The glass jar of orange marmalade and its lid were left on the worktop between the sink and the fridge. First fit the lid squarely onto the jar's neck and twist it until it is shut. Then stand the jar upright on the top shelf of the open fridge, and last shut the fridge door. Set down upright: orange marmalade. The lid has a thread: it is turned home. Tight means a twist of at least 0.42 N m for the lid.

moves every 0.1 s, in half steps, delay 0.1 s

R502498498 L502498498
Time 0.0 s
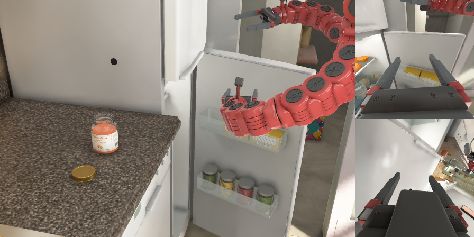C526 R563582631408510463538528412080e658587620 L558627570526507596596492475080e580601481

L497494497501496496500
L487492493504492491500
L469484485507480479500
L446474475512468464500
L420464465516454448500
L402458455521442435500
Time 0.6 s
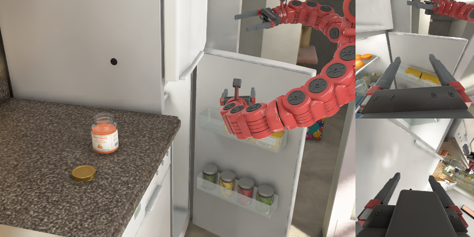C526 R563582631408510463538528412080e658588620 L553625568516501599597481484080e583603479

L387456445523436427500
L380456440526432424500
L383456436532434421500
L386456433538436423500
R499496496504498501500 L392458426546440422500
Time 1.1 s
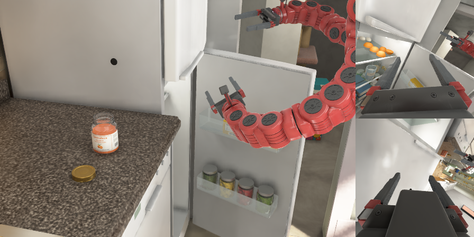C526 R563582631408510463538528412080e658588620 L532617559474488596578439514080e593605474

R494496488511494505500 L399460421556446425500
R482496473525488508500 L403464414564450426500
R469496456542480514500 L408466411569452430500
R455494438561470518500 L409468412573452433500
R444492423577464522500 L412470410575454433500
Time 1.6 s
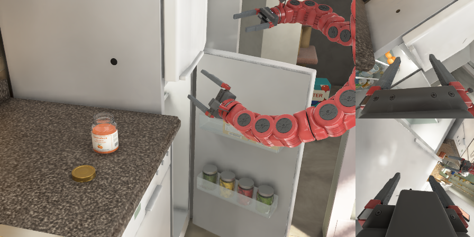C526 R560582627410512459542541419080e654586620 L513610544436478574537407504080e601608476

R437492416586458526500 L416472409578456436500
R436492412590456527500 L422474408581458441500
R439494408590452529500 L429476408586462446500
R444496405589450533500 L435478409591464451500
R450494404586446536500 L440478410596466456500
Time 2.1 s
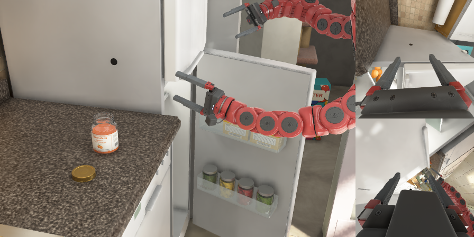C526 R548581611420524445548581466080e639576619 L498605527412479542503408460080e605611484

R457498402584442538500 L443480409598466459500
R463500401582440537500 L444480411597466461500
R467500402579438539500 L446480412597466463500
R471500403577438538500 L450484415598468467500
R474502406575436540500 L453484419597468471500
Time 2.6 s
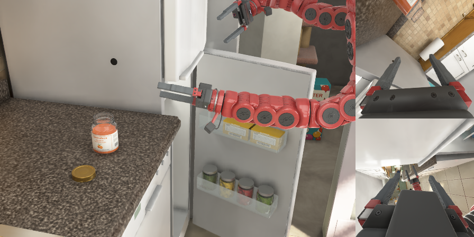C526 R540581593435539434526592529080e625566615 L486603511401488509498449414080e603613501

R480500407571434541500 L456486424598470475500
R488500409569432540500 L459486427599470480500
R496504411567428540500 L461484429603468482500e414426624
R500502412564424541500 L463484430602468484500e409412602
R501502414562422541500 L465486430602466486500e406402579
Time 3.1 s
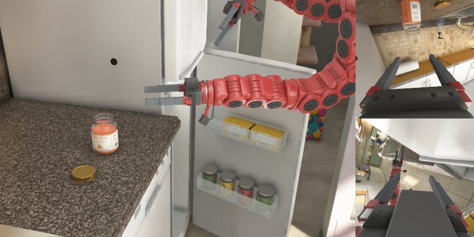C526 R536582576453555431482570569080e613556607 L478601497401504486514511402080e590605524

R503502416560422541500 L467492431602466486500e405392558
R506502419559422540500 L468496435602466486500e405388538
R509500424557420540500 L469494439601466488500e408390516
R512498429555418537500 L470492444601464488500e415398497
R517498434552414534500 L471494448601462488500e419416477
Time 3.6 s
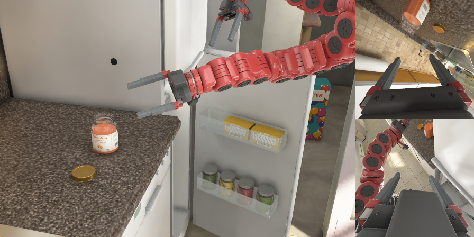C526 R536583560472572437428527564080e603547595 L470600483407528475538569439080e573585531

R523500437550412532500 L472496453601460490500e425436462
R524500442548410532500 L472496453601458490500e427458444
R523498444546408531500e469438431 L473498455601458490500e431476427
R523496446546408531500e475426437 L473498455601458490500e430480412
R526494450545406529500e484406443 L475498455601456490500e431472406
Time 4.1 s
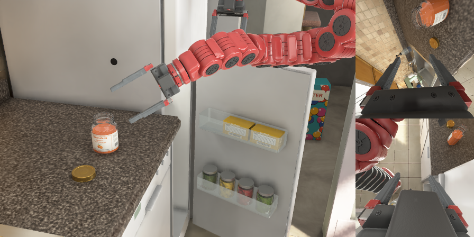C526 R539583550486585449403498522080e596537582 L464600476415548477550587496080e560577521

R528492459545404527500e487400442 L475496457599454488500e431464398
R530490466546404523500 L476498462600454486500
R531488472545402519500 L473498465599454482500
R531486474544402514500 L472498469597454481500
R530482476542400512500 L473500473597454479500e451444347
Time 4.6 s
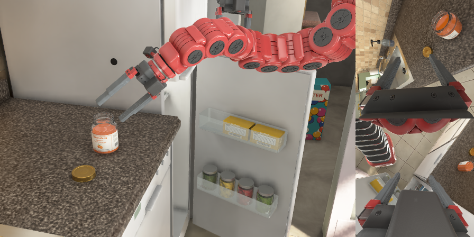C526 R544582542498595470410485459080e594520570 L459600469425565489547564561080e548569501

R525480479540404511500 L476498472593454478500e463446338
R525480481537410510500 L479500475589458479500e476450336
R520482484531424509500 L485498478576464482500
R517486489525442506500e507486450 L491498484560472487500
R512492492516462504500 L496496489541480491500
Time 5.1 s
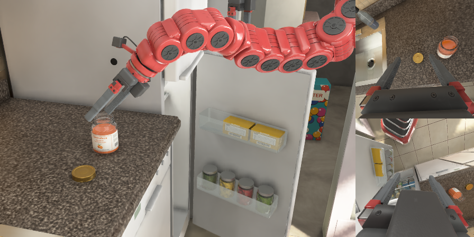C526 R548579539501600495449496414080e595511557 L453600464435575509530515594080e543559475

L499496496
R504496499504490501500
hold
R504498499 L502498498502500500500
hold
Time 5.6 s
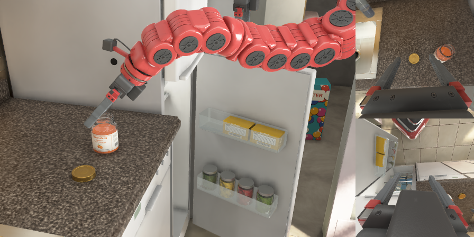C526 R548578538500600500461500408080e595511555 L452600463436576515524500597080e543558469

hold
hold
hold
L504496501
R508496500 L505494503
L505492503
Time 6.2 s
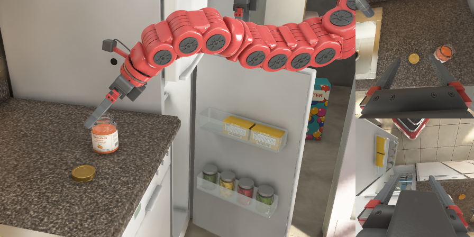C526 R548579538500600500461500408080e595511555 L452600463436575516524500597080e543558469

hold
R506496499
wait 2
R504500499 L502500498
R504510501e497510497 L502510498e499506494
R504526501e497528497 L502526498e499524494
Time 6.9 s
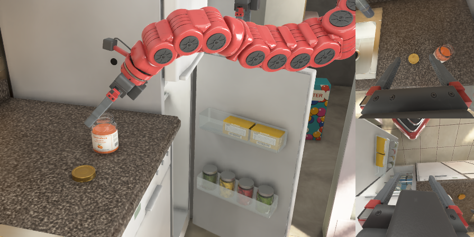C526 R549578538500600500461500408080e596512555 L453600463436575516524500597080e543558469

R504546501e497548497 L504544499e499544494
R504564499e497564497 L504562499e499562496
R502576498e497572497 L504574499e498572498
R502576498e497570497 L502574500e498570498
R504570501e497566497 L504568501e498568498
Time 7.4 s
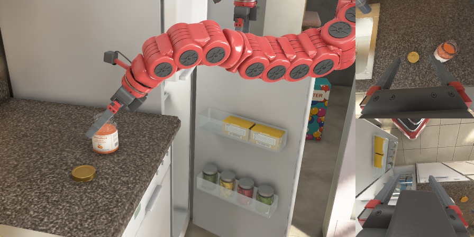C526 R549589538500600500461500408080e595523555 L453610463436575516524500597080e543568469

R504562501e497564497 L504562501e499564496
R504560501e497562497 L504560499e499562496
R504554499e497560497 L504554499e497558495
R504540499e497546497 L502540498e497548495
hold
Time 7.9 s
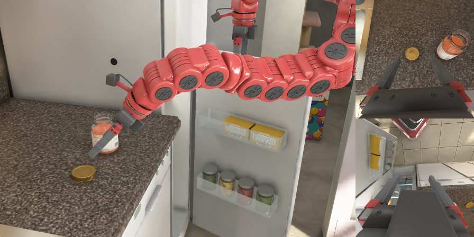C526 R549601538500600500461500408080e595535555 L453622463436575516524500597080e543580469

hold
hold
hold
hold
L498504500
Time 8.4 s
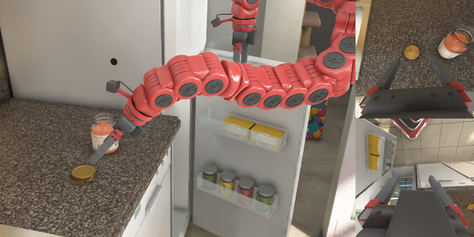C526 R549603538500600500461500408080e596536555 L453624463436575516524500597080e543582469

L492510500
L477522501
L467534501
L457544500
L457552500
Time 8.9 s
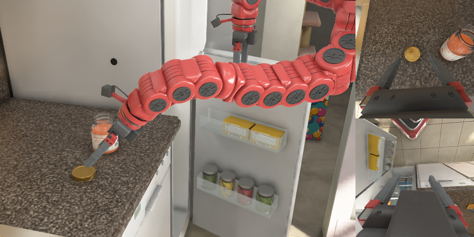C526 R549603538500600500461500408080e596536555 L448629464437576516524500597080e540580466

L462546497
L470542495
L480534497
L486526499
L492520498500500502500
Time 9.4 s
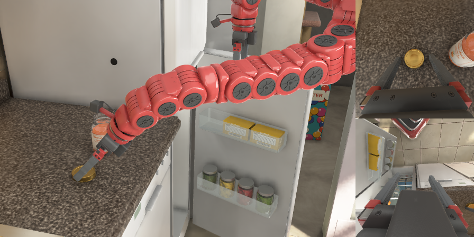C526 R549603538500600500461500408080e596536555 L442638463437576516524500597080e534577463

L497512497
L500506500
hold
hold
hold
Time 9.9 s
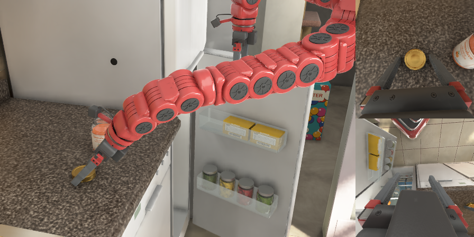C526 R549603538500600500461500408080e596536555 L441640463436575516524500597080e533578463

hold
hold
L506498501
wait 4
L504496499500500500460
L504496499500500500460
L504496499500500500460
hold
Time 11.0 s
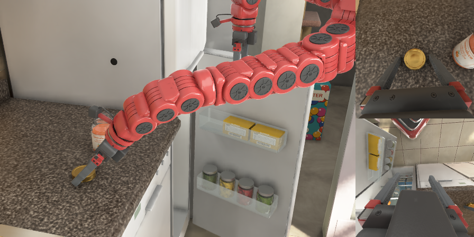C526 R549603538500600500461500408080e596536555 L441640463436575516524500597080e533578463

hold
L504496501500500500460
L504496501500500500490
L504496501500500500490
L504490501500500500490
L506482501
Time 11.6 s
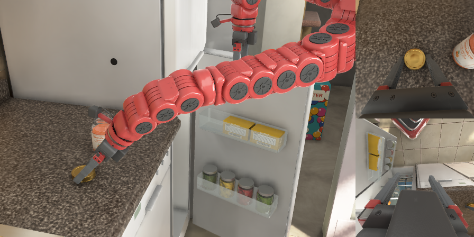C526 R549603538500600500461500408080e596536555 L441640463436575516524500597059e533578463

L506464501e501480496
L506442501e502464492
L509418506500502500500
L515400516502504500500
L526392531502508500500
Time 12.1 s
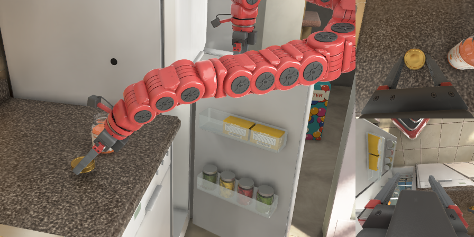C526 R549603538500600500461500408080e596536555 L441630464436575516525500597059e534572462

L538392548502512500500
L547404564500516500500
L550416569500518500500e522508546
L544432559500516500500e510520554
L537452545502512498500e501526549
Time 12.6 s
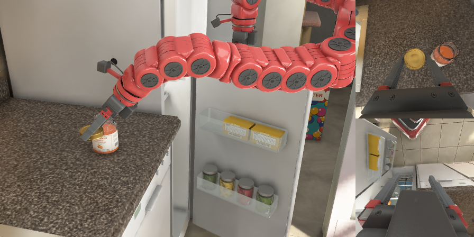C526 R549603538500600500461500408080e596536555 L449611475437575522534501594059e540570468

L526472531
R502498498
hold
hold
hold
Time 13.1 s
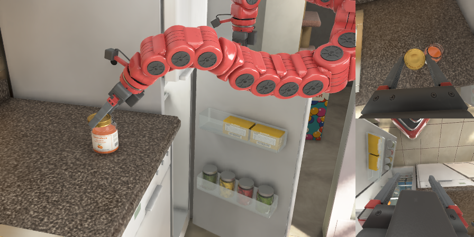C526 R549603538500600500461500408080e595536555 L451609478439575524536499593059e540572473

R504498501
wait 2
L504498509
L503498521
L499498547
L498500571e484522568
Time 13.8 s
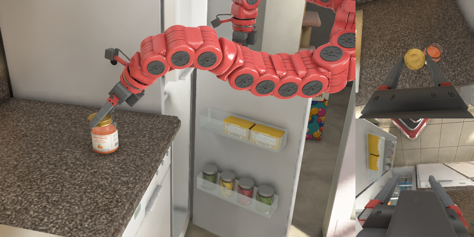C526 R549603538500600500461500408080e596536555 L451609479439575524536499593059e539573475

L496504587498500502500e483524584
L497510592
L497514575
L500514555
L501516533500500500500
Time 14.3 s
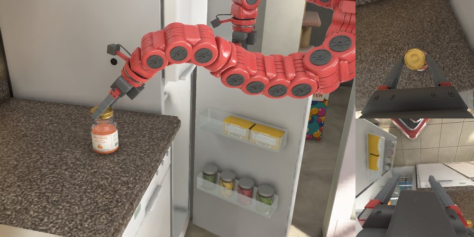C526 R549603538500600500461500408080e596536555 L450611494438575523536501593059e538577490

L502514517
L503508507
hold
hold
hold
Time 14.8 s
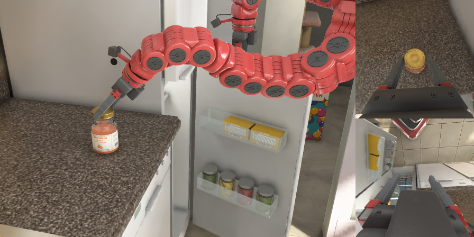C526 R549603538500600500461500408080e596536555 L450613497439575523536500593059e538579492

hold
L502498498
L502502498
L502504500
L502504500502502500500
L500500500
L501498496
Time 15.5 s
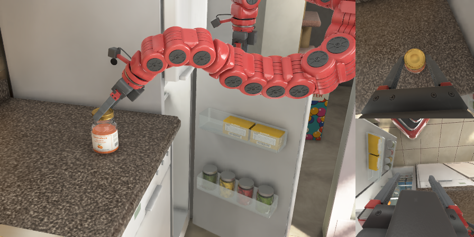C526 R549603538500600500461500408080e596536555 L450614498439575524536500593059e538579491

L503498495500500500500
L506500493
L509500496
L508500500
L505498503
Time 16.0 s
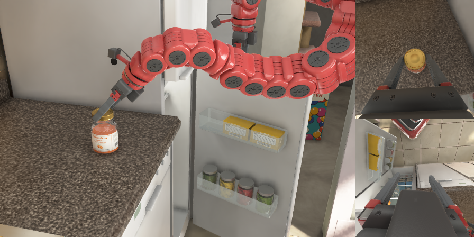C526 R549603538500600500461500408080e595536555 L450615497439575524536500593059e538579491

L503496507
hold
L499496504
L500498500
L500502498
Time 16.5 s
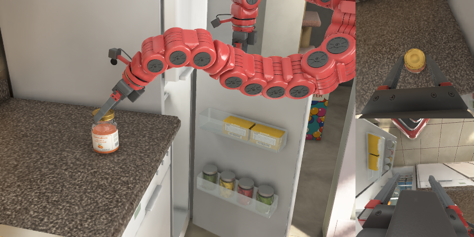C526 R549603538500600500461500408080e596536555 L450615498439575524536500593059e538579491

L503504497
L505506497
hold
hold
hold
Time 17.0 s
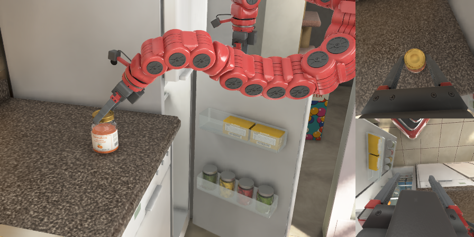C526 R549603538500600500461500408080e596536555 L450616497439575524536500593059e538580491

hold
L502496500500500500521
hold
hold
hold
L504498499
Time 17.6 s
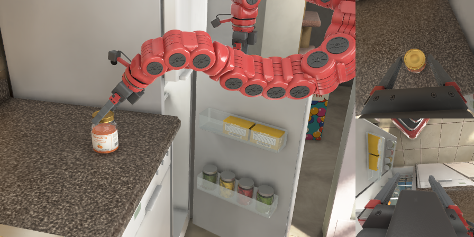C526 R549603538500600500461500408080e596536555 L450616497439575524536500593080e538580491

hold
hold
L502498500502502502500
L500502502505506507500
L497510503507510514500
L495516505512516521500
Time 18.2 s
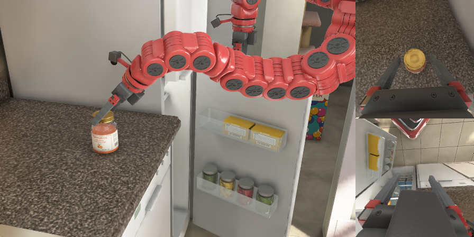C526 R549603538500600500461500408080e596536555 L449617498438574526538500592080e539582491

L492522506514520528500
L490524508517524533500
L491526510519526535500
L490524510521526535500
L493528513523528536500
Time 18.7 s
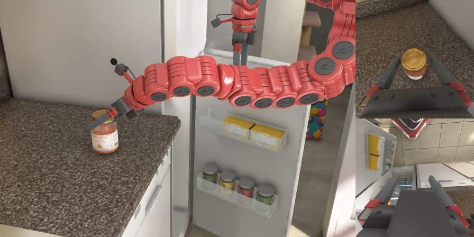C526 R549603538500600500461500408080e596536555 L447622500431558543552499585080e543591483

L493528511525526534500
L497530512527526533500
L500532508528526531500
L499528504526522529500
L498520502523520526500
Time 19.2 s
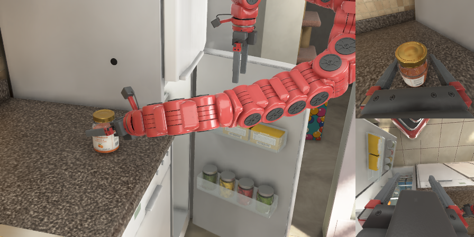C526 R549603538500600500461500408080e596536555 L446629503431535563567499574080e543597469

L498516500518516521500
L497498497512510517500
L495484495509504514500e460462503
Le476472507
Le486482507
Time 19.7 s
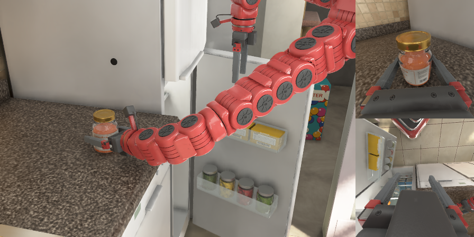C526 R549603538500600500461500408080e596536555 L445632503433521571573500569080e535594465

L502488500
R502498498
hold
R502498498
hold
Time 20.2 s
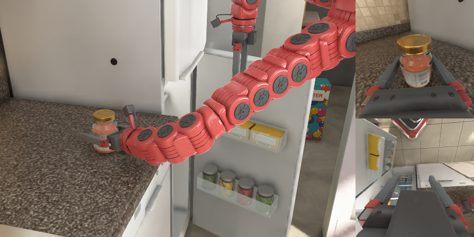C526 R549603538500600500461500408080e595536555 L445631503433521571573500569080e534593466

L506496501
Le507510506
L507496504500500500460e516524512
L509496504500500500460e516528510
L508494502500500500460e515518507
L508494502500498500460e503512503
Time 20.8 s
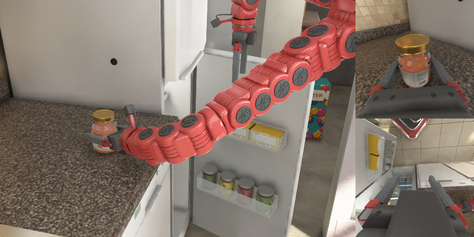C526 R549603538500600500461500408080e595536555 L445631503433521571573500569071e536597467

L506494499500500500490e503500503
L508492500500500500490e505506503
L511488498500500500490
L517480498
L523470497
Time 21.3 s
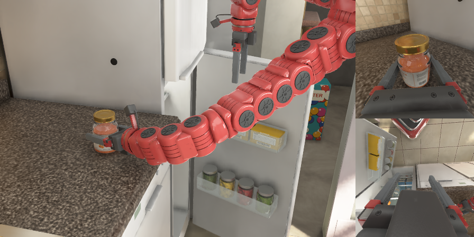C526 R549603538500600500461500408080e595536555 L446630503432521571572500569071e539600468

L542464497502502500500
L558460499502504502500
L580462502502508502500
L597466508502512502500
L612474513502514502500
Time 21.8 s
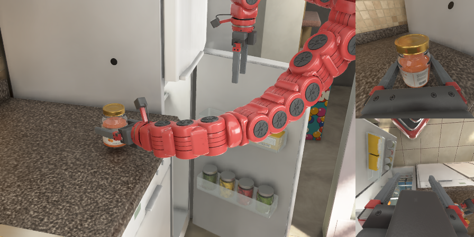C526 R549603538500600500461500408080e595536555 L458624503435522572574500567071e550609468

L625480518502516502500
L636490523502520500500
L640492524502520500500
L642494524502522500500
L642496524502522500500
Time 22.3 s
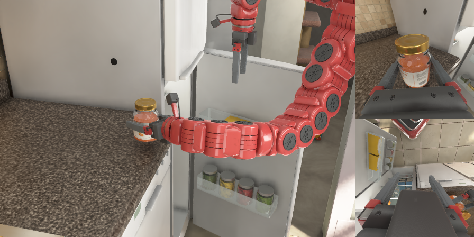C526 R549603538500600500461500408080e595536555 L483623508443522579581500558071e568617466

L640494526502522500500
L641498528502522500500
L639498536502522500500
L637502539502520500500
L634504549502520500500
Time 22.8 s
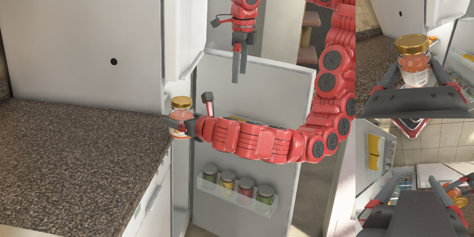C526 R549603538500600500461500408080e595536555 L506624513452522585587500549071e584623467

L631508555502518502500e587524522
L627510562502518502500e587520524
L624514569502518500500
L616514578502518500500
R504498499 L608516582502518500500e576510534
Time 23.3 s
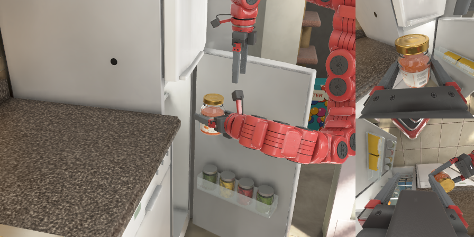C526 R549603538500600500461500408080e595536555 L529627525462522590592500539071e601627473

R504502499 L595514585502516500500e569506532
R504508499 L586514583502514500500e561504530
R502520498500502500500 L567508575502512500500
R502532500 L552506567
R502546500 L535504551502506500500
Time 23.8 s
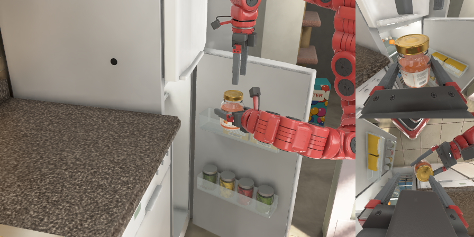C526 R549605538500600500460500408080e595537555 L544630541470521593595500531071e612628479

R502556500 L523502536
R502558498 L514498520
R502552498
R502538498
R502526498 L504496501
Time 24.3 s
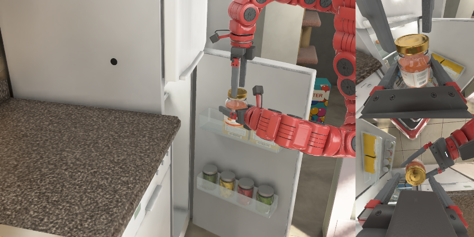C526 R549616538501600500460500408080e595543555 L547631545471521594596500529071e614629482

R502516498
hold
hold
hold
hold
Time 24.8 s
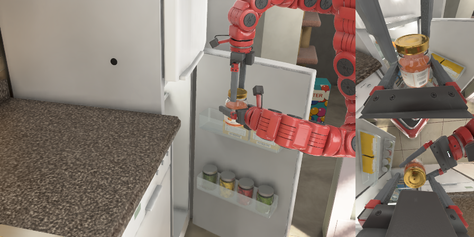C526 R549618538500600500460500408080e595544555 L547631546471521594596500530071e615629482

hold
hold
hold
L500496498
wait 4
R504496501500500500460
R504496501500500500460
R504496501500500500460
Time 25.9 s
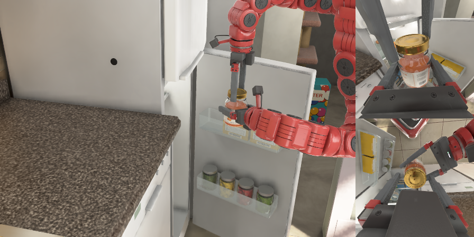C526 R549618538500600500460500408067e595544555 L546631545471521594596500530071e614629482

R504498499500500500460
R504498501500500500490 L503496497500500500500
R504498501500500500490
R504498501502506500490
R504498501502520500500
R504498501502542500500
R504498501502568500500
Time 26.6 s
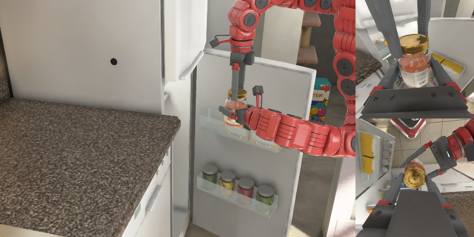C526 R549618538500600500453500412059e595544555 L546631545471521594596500529071e614629482

R504498501502592500500
R504498501502612500500 L502494498
R503498503502626500500
R503498503500634498500e497486497 Le496498499
R504498501500634498500
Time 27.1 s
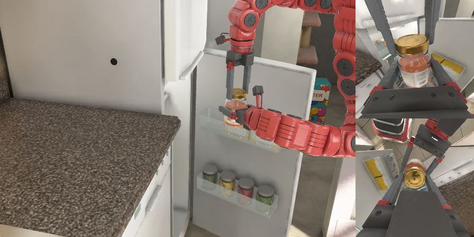C526 R549618538500600500412500453059e595543555 L547631545471521594596500529071e614629482

R504498501500628498500
R504498501502624498500e497500497
R504500501502624498500e498510500
R506500501502630498500
R506500501500634498500
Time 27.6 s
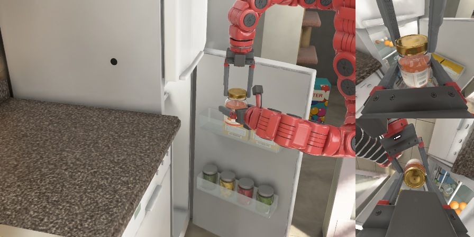C526 R549618538500600500406500533059e595543555 L547631546471521593596499529071e614629482

R504500501500636498500
R504500499500630498500e495494497
R504498499500622498500e496512499 Le498500502
R506498499500620498500
R506500499500624498500
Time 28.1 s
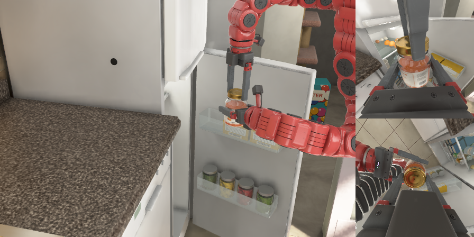C526 R549618538500600500461500592059e595542554 L547631545471521593596500529071e614629482

R506500501500630500500
R504500499500634498500
R504498499500634498500
R504498499500628498500e496500499 Le498500498
R506500499500624500500e499518504 Le497500497
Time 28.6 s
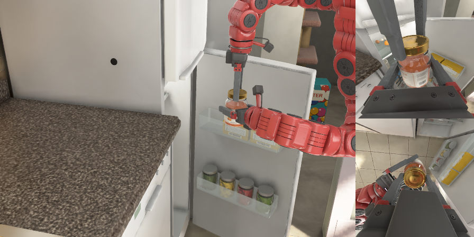C526 R549619538500600500542500591059e595541554 L547631545471521593596500529071e614629482

R506500499500626500500
R506500501500630500500
R504498499500634500500
R502498498500634500500e498500502 Le494500499
R502498498500626500500e499520504
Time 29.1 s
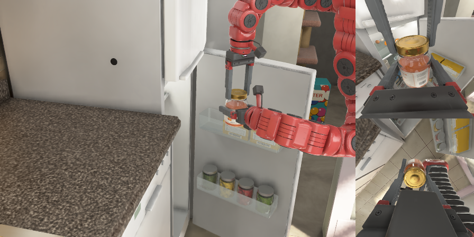C526 R549619538500600500595500531059e595542554 L547631546471521593596500529071e614629482

R504500499500614500500
R504500499500596500500
R504498501500578500500
R504498499500556500500e500494502 Le498500500
R504498501500538500500
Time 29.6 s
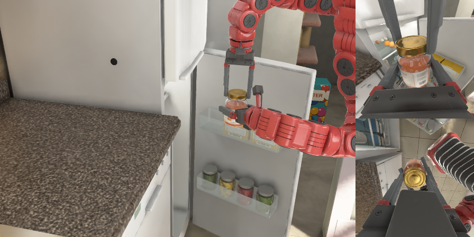C526 R549619538500600500594500466059e595545555 L547631545472521594596500529071e614629481

hold
hold
hold
hold
R504498499500500500500
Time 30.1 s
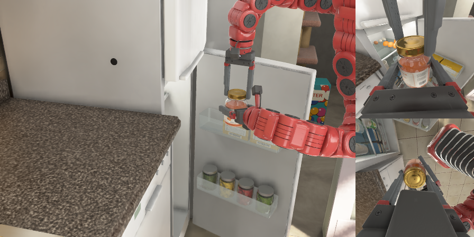C526 R549619538500600500590500457059e595544555 L547631546474521594596500527071e613629481

hold
hold
hold
hold
R504498501500502500521
hold
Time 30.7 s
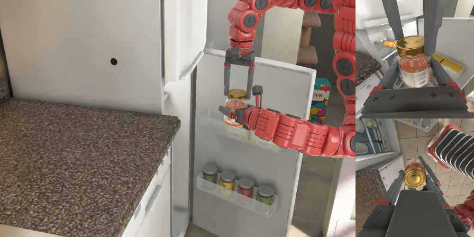C526 R549619538500600500591500458059e595544555 L547631545473521594596500528071e613629481

hold
R502496498
hold
hold
R502492498500502500500
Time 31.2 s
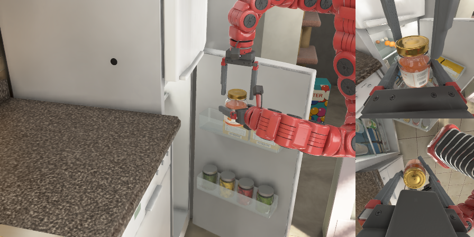C526 R549619538500600500590500457080e595544555 L546631545471521593596500530071e614629482

R504484499500506500500
R503470507500504502497
R504452519500500502500
R500440545501490504488
R499436576501478504500
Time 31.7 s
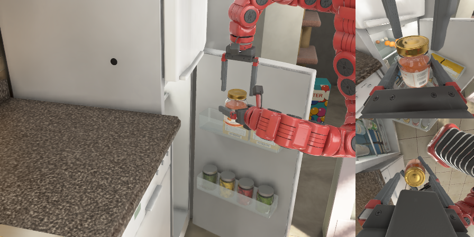C526 R549613540500600500590500457068e596542557 L546631545471521594596500529071e614629482

R495440610503466507489
R495452638502456509500
R497464657504450509489
R498470668506448512500
R503474673506446512488
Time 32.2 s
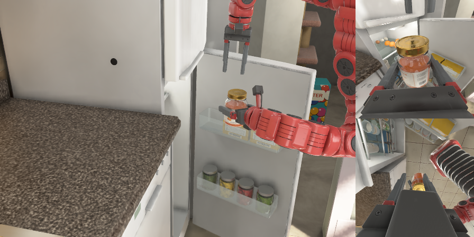C526 R547605564494600501598506482046e600539573 L546631545471521594596500529071e614629481

R514478673508446510500
R526484672510446509489 L500496500
R537490671512446509500 L497500505500496500500
R548494669514446509489 L489504514500492500500
R553496670515446507500 L477510528500484500500
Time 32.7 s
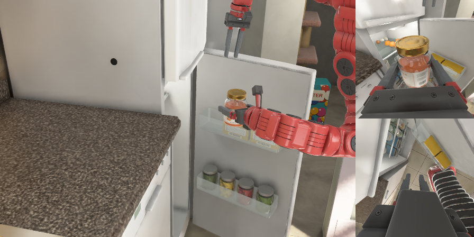C526 R551602597487599504598513516012e609539594 L546631546470521593595500531071e614629482

R560496668517446508495 L464516539500478500500
R567496665517446506500 L453522553500472500500
R572496652518450504500 L448524556500468502500
R573496630518454504500 L451524554500468502500
R571496613518460502500e566528552 L456522547500470502500e511506525
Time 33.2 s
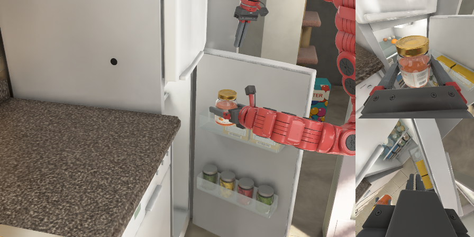C526 R562602627481598509586512549005e624541611 L537635555456520587589500545071e616631488

R570494598516462502495e551558530 L459520544498472500500e500504516
R572494597516464502500e534578514 L460520542498472500500e493504515
R578498598516464500500e529578509 L457522544500472500500e488508518
R584502601516464500500e528564511 L457522545500472500500
R587502602517466498500e535544518 L459520546500472502500
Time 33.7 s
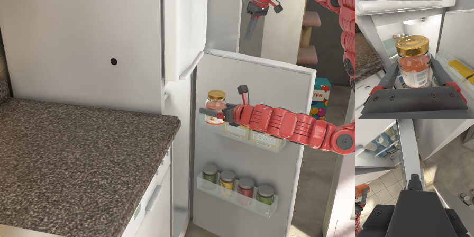C526 R575601645477596514571507570000e632552615 L528640564441521578580500560071e615632492

R576500589517470498500e530530521 L466514541500476502500
R560502569513476497500e522522519 L474510533500480502500
R539498544509482498500e511516513 L485506521
R523498524504490499500 L492502508500492500500
hold
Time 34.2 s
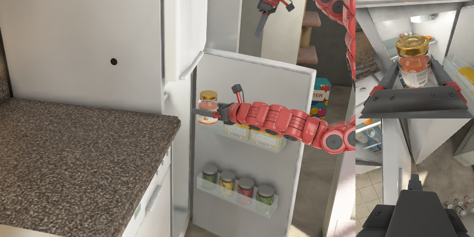C526 R585602659475595517559501580000e636557618 L523643570432521570572500569071e614635501

hold
R502498498 L502496498
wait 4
R501498496
hold
hold
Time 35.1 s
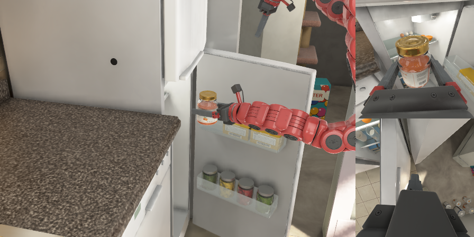C526 R586602659475595517559501581000e636557618 L523643570432521570571500570071e615635501

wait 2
R503502497 L502502498
R503516497e500520500 L502516498e497518497
R502536498e500538500 L502534498e497536497
R502554498e500556502 L502552498e497552497
R502564498e500564500 L500562498e498560500
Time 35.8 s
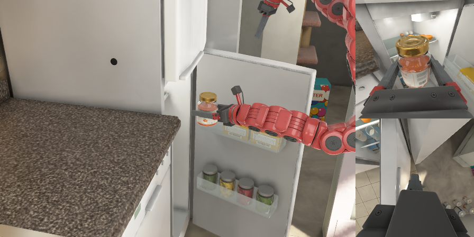C526 R585605659475595517559501581000e636561618 L523646570432521570572500570071e614639501

R502562498e500564500 L502560498e498560500
R502550498e500556502 L502550498e499558506
R504530499e499538504 Le501542506
hold
hold
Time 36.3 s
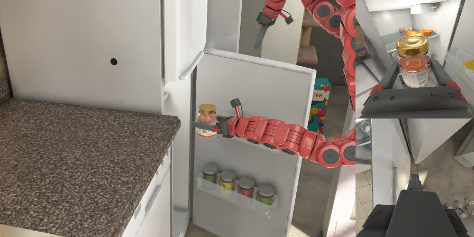C526 R585615659475595517559501581000e636570618 L523656570432521570571500570071e615649501

hold
hold
L491498504500498500500
L478498514500492500500
L453498528500484500500
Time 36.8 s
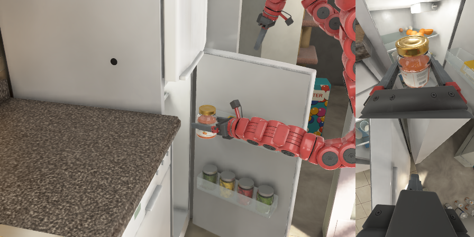C526 R586615659475595517559501581000e636571618 L522656571431520569571500571071e614649502

L429498543500476500500
L404500560500466500500
L387500573500462498500
L379500579500462498500
L377498581500466498500
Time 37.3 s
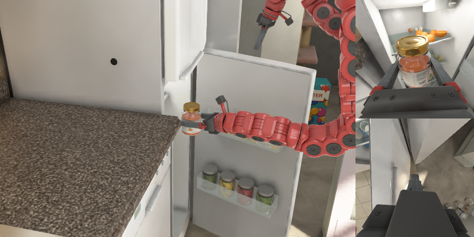C526 R586615659475595517559501581000e636571618 L503658580418520554555500584071e608648530

L374494576500472500500
R503498497 L374490568500478500500
L383488555498484500500
L398490544498488500500
L410490535498492500500
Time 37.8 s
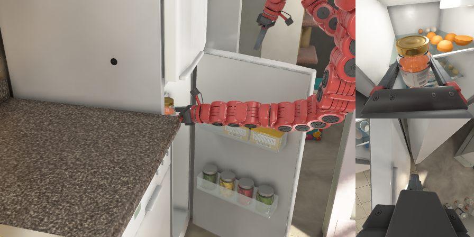C526 R585615659475595517559501581000e636571617 L480659592411521540541500591071e589639550

L426490526500494500500
L442488520
L455488518502498500500
L462486514
L468486513
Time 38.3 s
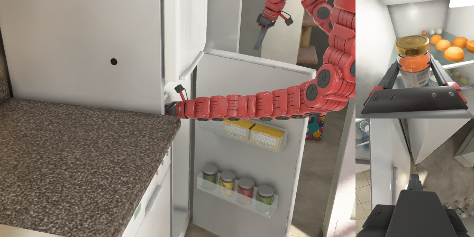C526 R585615659475595517559501581000e636571617 L468658597409520537538500593071e573631549

L470496507500498500500
L473504502498498498500
L469508501
L458510505497496497500
L442504511
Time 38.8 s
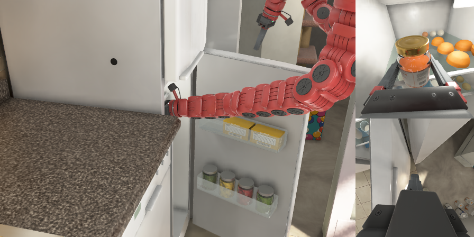C526 R585615659475595517559501581000e636571617 L462659599409521536537500593071e560625544

L439498517
L442490513
L457486511502496502500
L472488506
L485488503
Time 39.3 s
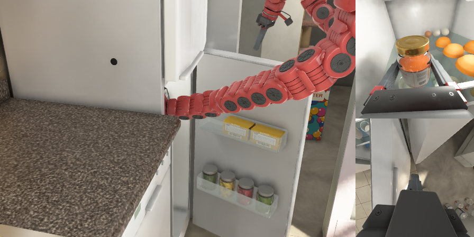C526 R585615659475595517559501581000e636571617 L451660602408521534535500594071e550623549

R504498499
hold
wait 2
L504494499
hold
R504496499 L504494499
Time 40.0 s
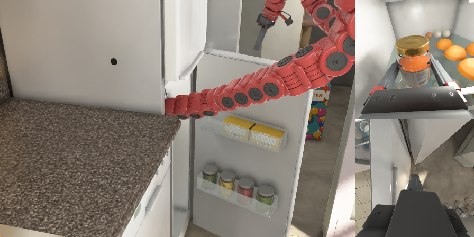C526 R585616659475595517559501581000e636571617 L451660602408520534535500594071e549622551

L506498499500500498500
L508502500
R504498499 L509504498
L507508497
L505508497
L504508499
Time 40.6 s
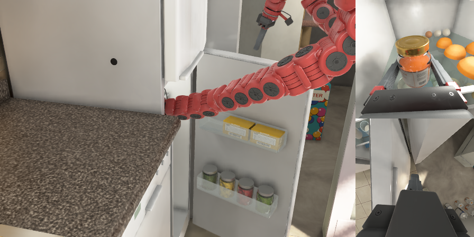C526 R585615659475595517559501581000e636571617 L451661602408521534535500594071e549623551

L503492497
L504494499
hold
hold
L503494497
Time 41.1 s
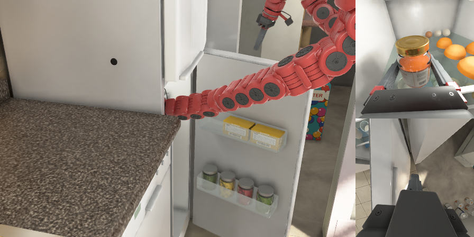C526 R585616659475595517559501581000e636571617 L451661602408521534535500594071e549623551

hold
L502494498500500500510
hold
hold
hold
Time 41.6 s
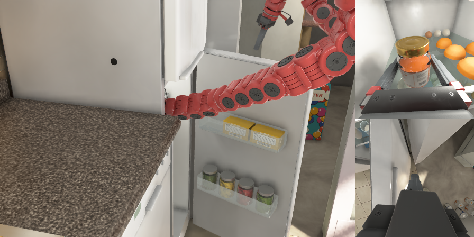C526 R586615659475595517559501581000e636571617 L451660602408521534535500594080e549623551

L507496497
L512496494500500502500
L520494492501500506500
L533492489504500511500
L547488484505500513500
L562490479506500512500
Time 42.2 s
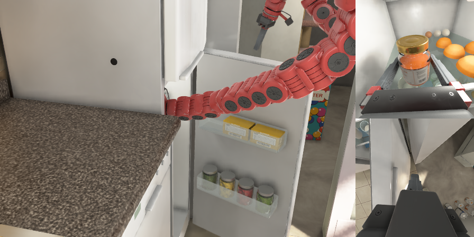C526 R586615659475595517559501581000e636571617 L454660601408518534535500594080e555628550

L576490472
L590490467502500502500
L603490462498502498500
L616490459497506495500
L627492455495510493500
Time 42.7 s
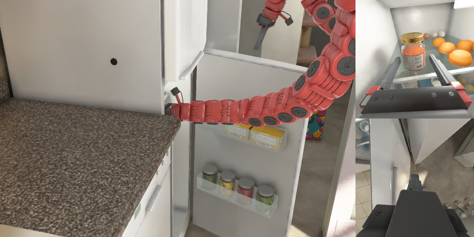C526 R586615659475595517559501581000e636571618 L469659597408516535536500593080e578638550

L636494451496512491500
L642496444494516490500e645494502
L641494438494520490500e633496485
L634492426494524492500
L627488418495532493500
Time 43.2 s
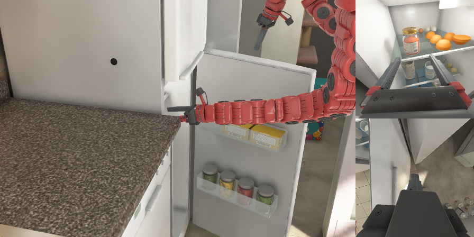C526 R586615659475595517559501581000e636571618 L493658587413523543544500590080e605637550

L619484408497536495500
L612480398497540495500
R500500498502498502500 L602474394498542498500e527522410
R501506496e497516487 L592472386498540498500e503518416
R501514496506494508500e485534466 L581472379498538498500e478512427
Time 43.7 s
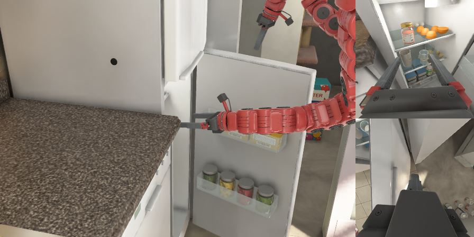C526 R586616659474595517559501581000e636571617 L514656569425527560562500578080e615639535

R502526490509490512500e474556436 L570474372498536498500e455512426
R507536485512484519500e465570412 L560472364496534499500e441518409
R516548473514482522500e464576395 L556476361497534497500e437526383
R526550465514482520500e470574397 L554480363497532497500e451532353
R534548461514484518500e478566407 L552482370497528497500e470530333
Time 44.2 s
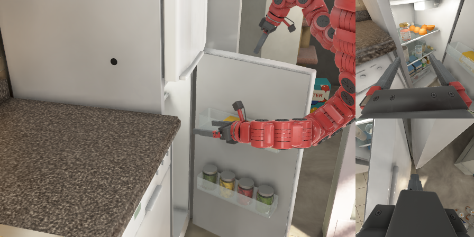C526 R586621657463591520552502586000e631583603 L526651545439528574577501564080e606643519

R533538462511486513500e488556427 L546486389497524495500e490524340
R528524469510490510500e495542450 L538492414499518496500e504514367
R519514478e498528471 L527494443499512496500e503504408
R511504488503496503500 L516496467
R505500495
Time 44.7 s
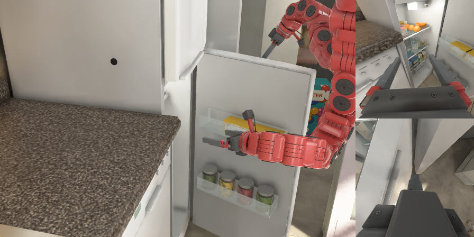C526 R591627651454586523545501589000e630590592 L533649527449531580584500554080e606646496

hold
hold
hold
R497498493
R492498488
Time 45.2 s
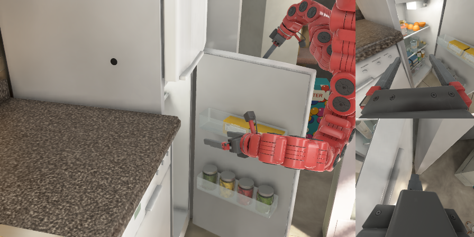C526 R591627650453585523544500590000e629591592 L533649526450531581585500553080e606646495

R484498472
R475498457500498498500
R467498439500496498500
R462498426500492498500
R459498419500490498500
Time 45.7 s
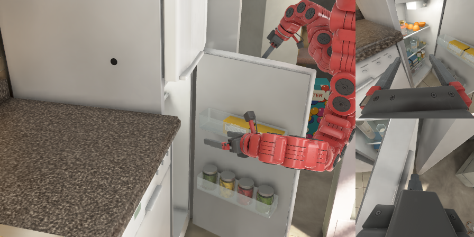C526 R586627643454586523543499590000e626591585 L533649527450531581585500553080e606646495

R454498407498486498500
R449498402498486498500
R447498408498486498500
R443498417498486500500
R440498423500488502500
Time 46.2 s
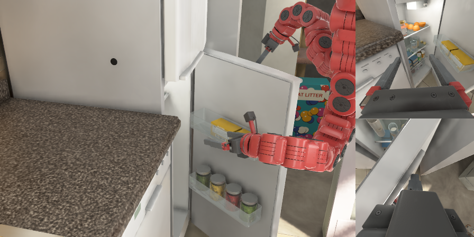C526 R576627626453587518535499594000e622590573 L533649526450531581585500553080e606646495

R435498426499488504500e485508458 Le498500502
R431496427501488506500e484514463
R423496431503488507500e486516470 Le498500502
R420496437503488507500e485512474 Le498500502
R414496437502490509500e482514479
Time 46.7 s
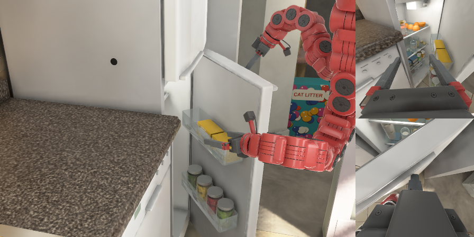C526 R562627613450585516528499596000e619592566 L533649526450531581585500553080e605646495

R409496440502490511500e485516484
R410496446501492513500
R412496453503494513500
R416496462503496513500
R423496470503498513500e484512507 Le502500500
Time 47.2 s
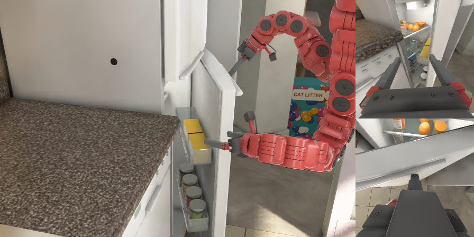C526 R547627605445582514524500597000e616594564 L533649526450531581585500553080e605646495

R430496476504498511500e483510512
R437496481502498511500
R442496483502498509500
R446496486502500511500
R449494488502502511500
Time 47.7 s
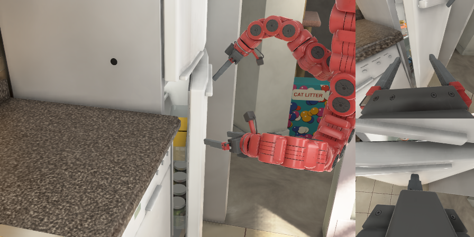C526 R534627601440579515524499597000e613595567 L533649526450531581585500553080e605646495

R450496486502502511500
R451494489
R457494492502502509500
R466498494
R478496497501502506500
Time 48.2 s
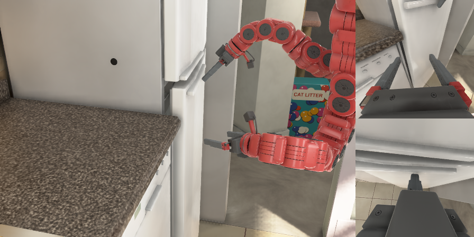C526 R525627599437576517525499597000e611595569 L533649526450531581585500553080e605646495

R488496497
R497498497
hold
hold
hold
hold
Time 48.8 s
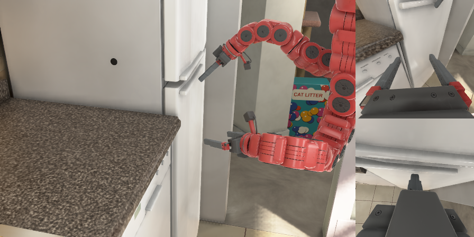C526 R523627598435574517525500597000e610595569 L533649526450531581585500553080e605646495

hold
hold
R504496501
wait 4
R509496498500500498500
R517494496499500496510
R533492491498500491508
R546488488496500489525
R553484485497500485500
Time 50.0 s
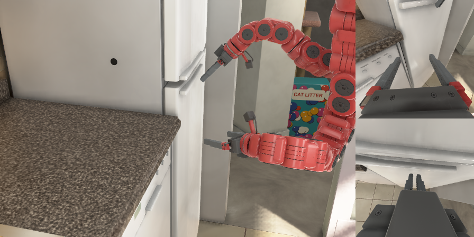C526 R527627598438577516525500597010e611594567 L533649526450531581585500553080e605646495

R557482484496500483540
R555484482496500481529
R553486485494500480535
R546486488496500483500
R540486489495500485513
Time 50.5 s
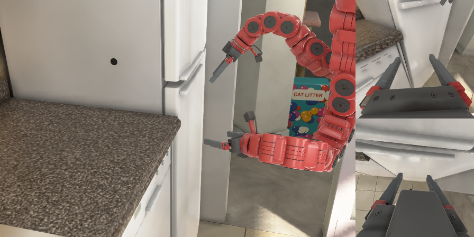C526 R536624595447583514525500597073e611590564 L533649526450531581585500553080e605646495

R531490491497500487500
R522492493
R515494495
hold
hold
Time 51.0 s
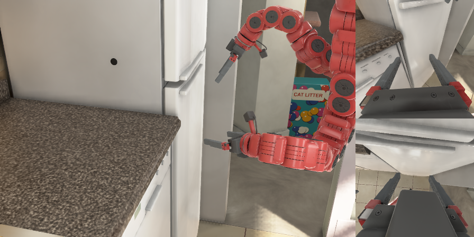C526 R540623594451586513525500597080e611588564 L533649526450531581585500553080e605646495

hold
hold
hold
hold
hold
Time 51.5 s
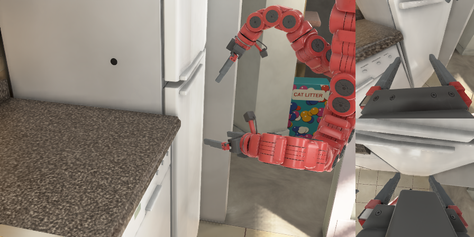C526 R540623594452587513525500597080e611588564 L533649526450531581585500553080e605646495

hold
hold
hold
hold
hold
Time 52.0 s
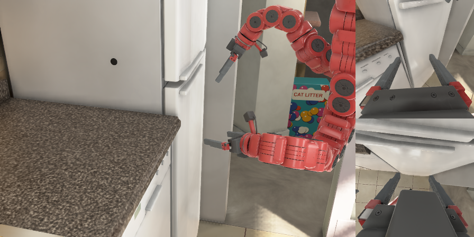C526 R540623594452587513525500597080e611588564 L533649526450531581585500553080e605646495

done
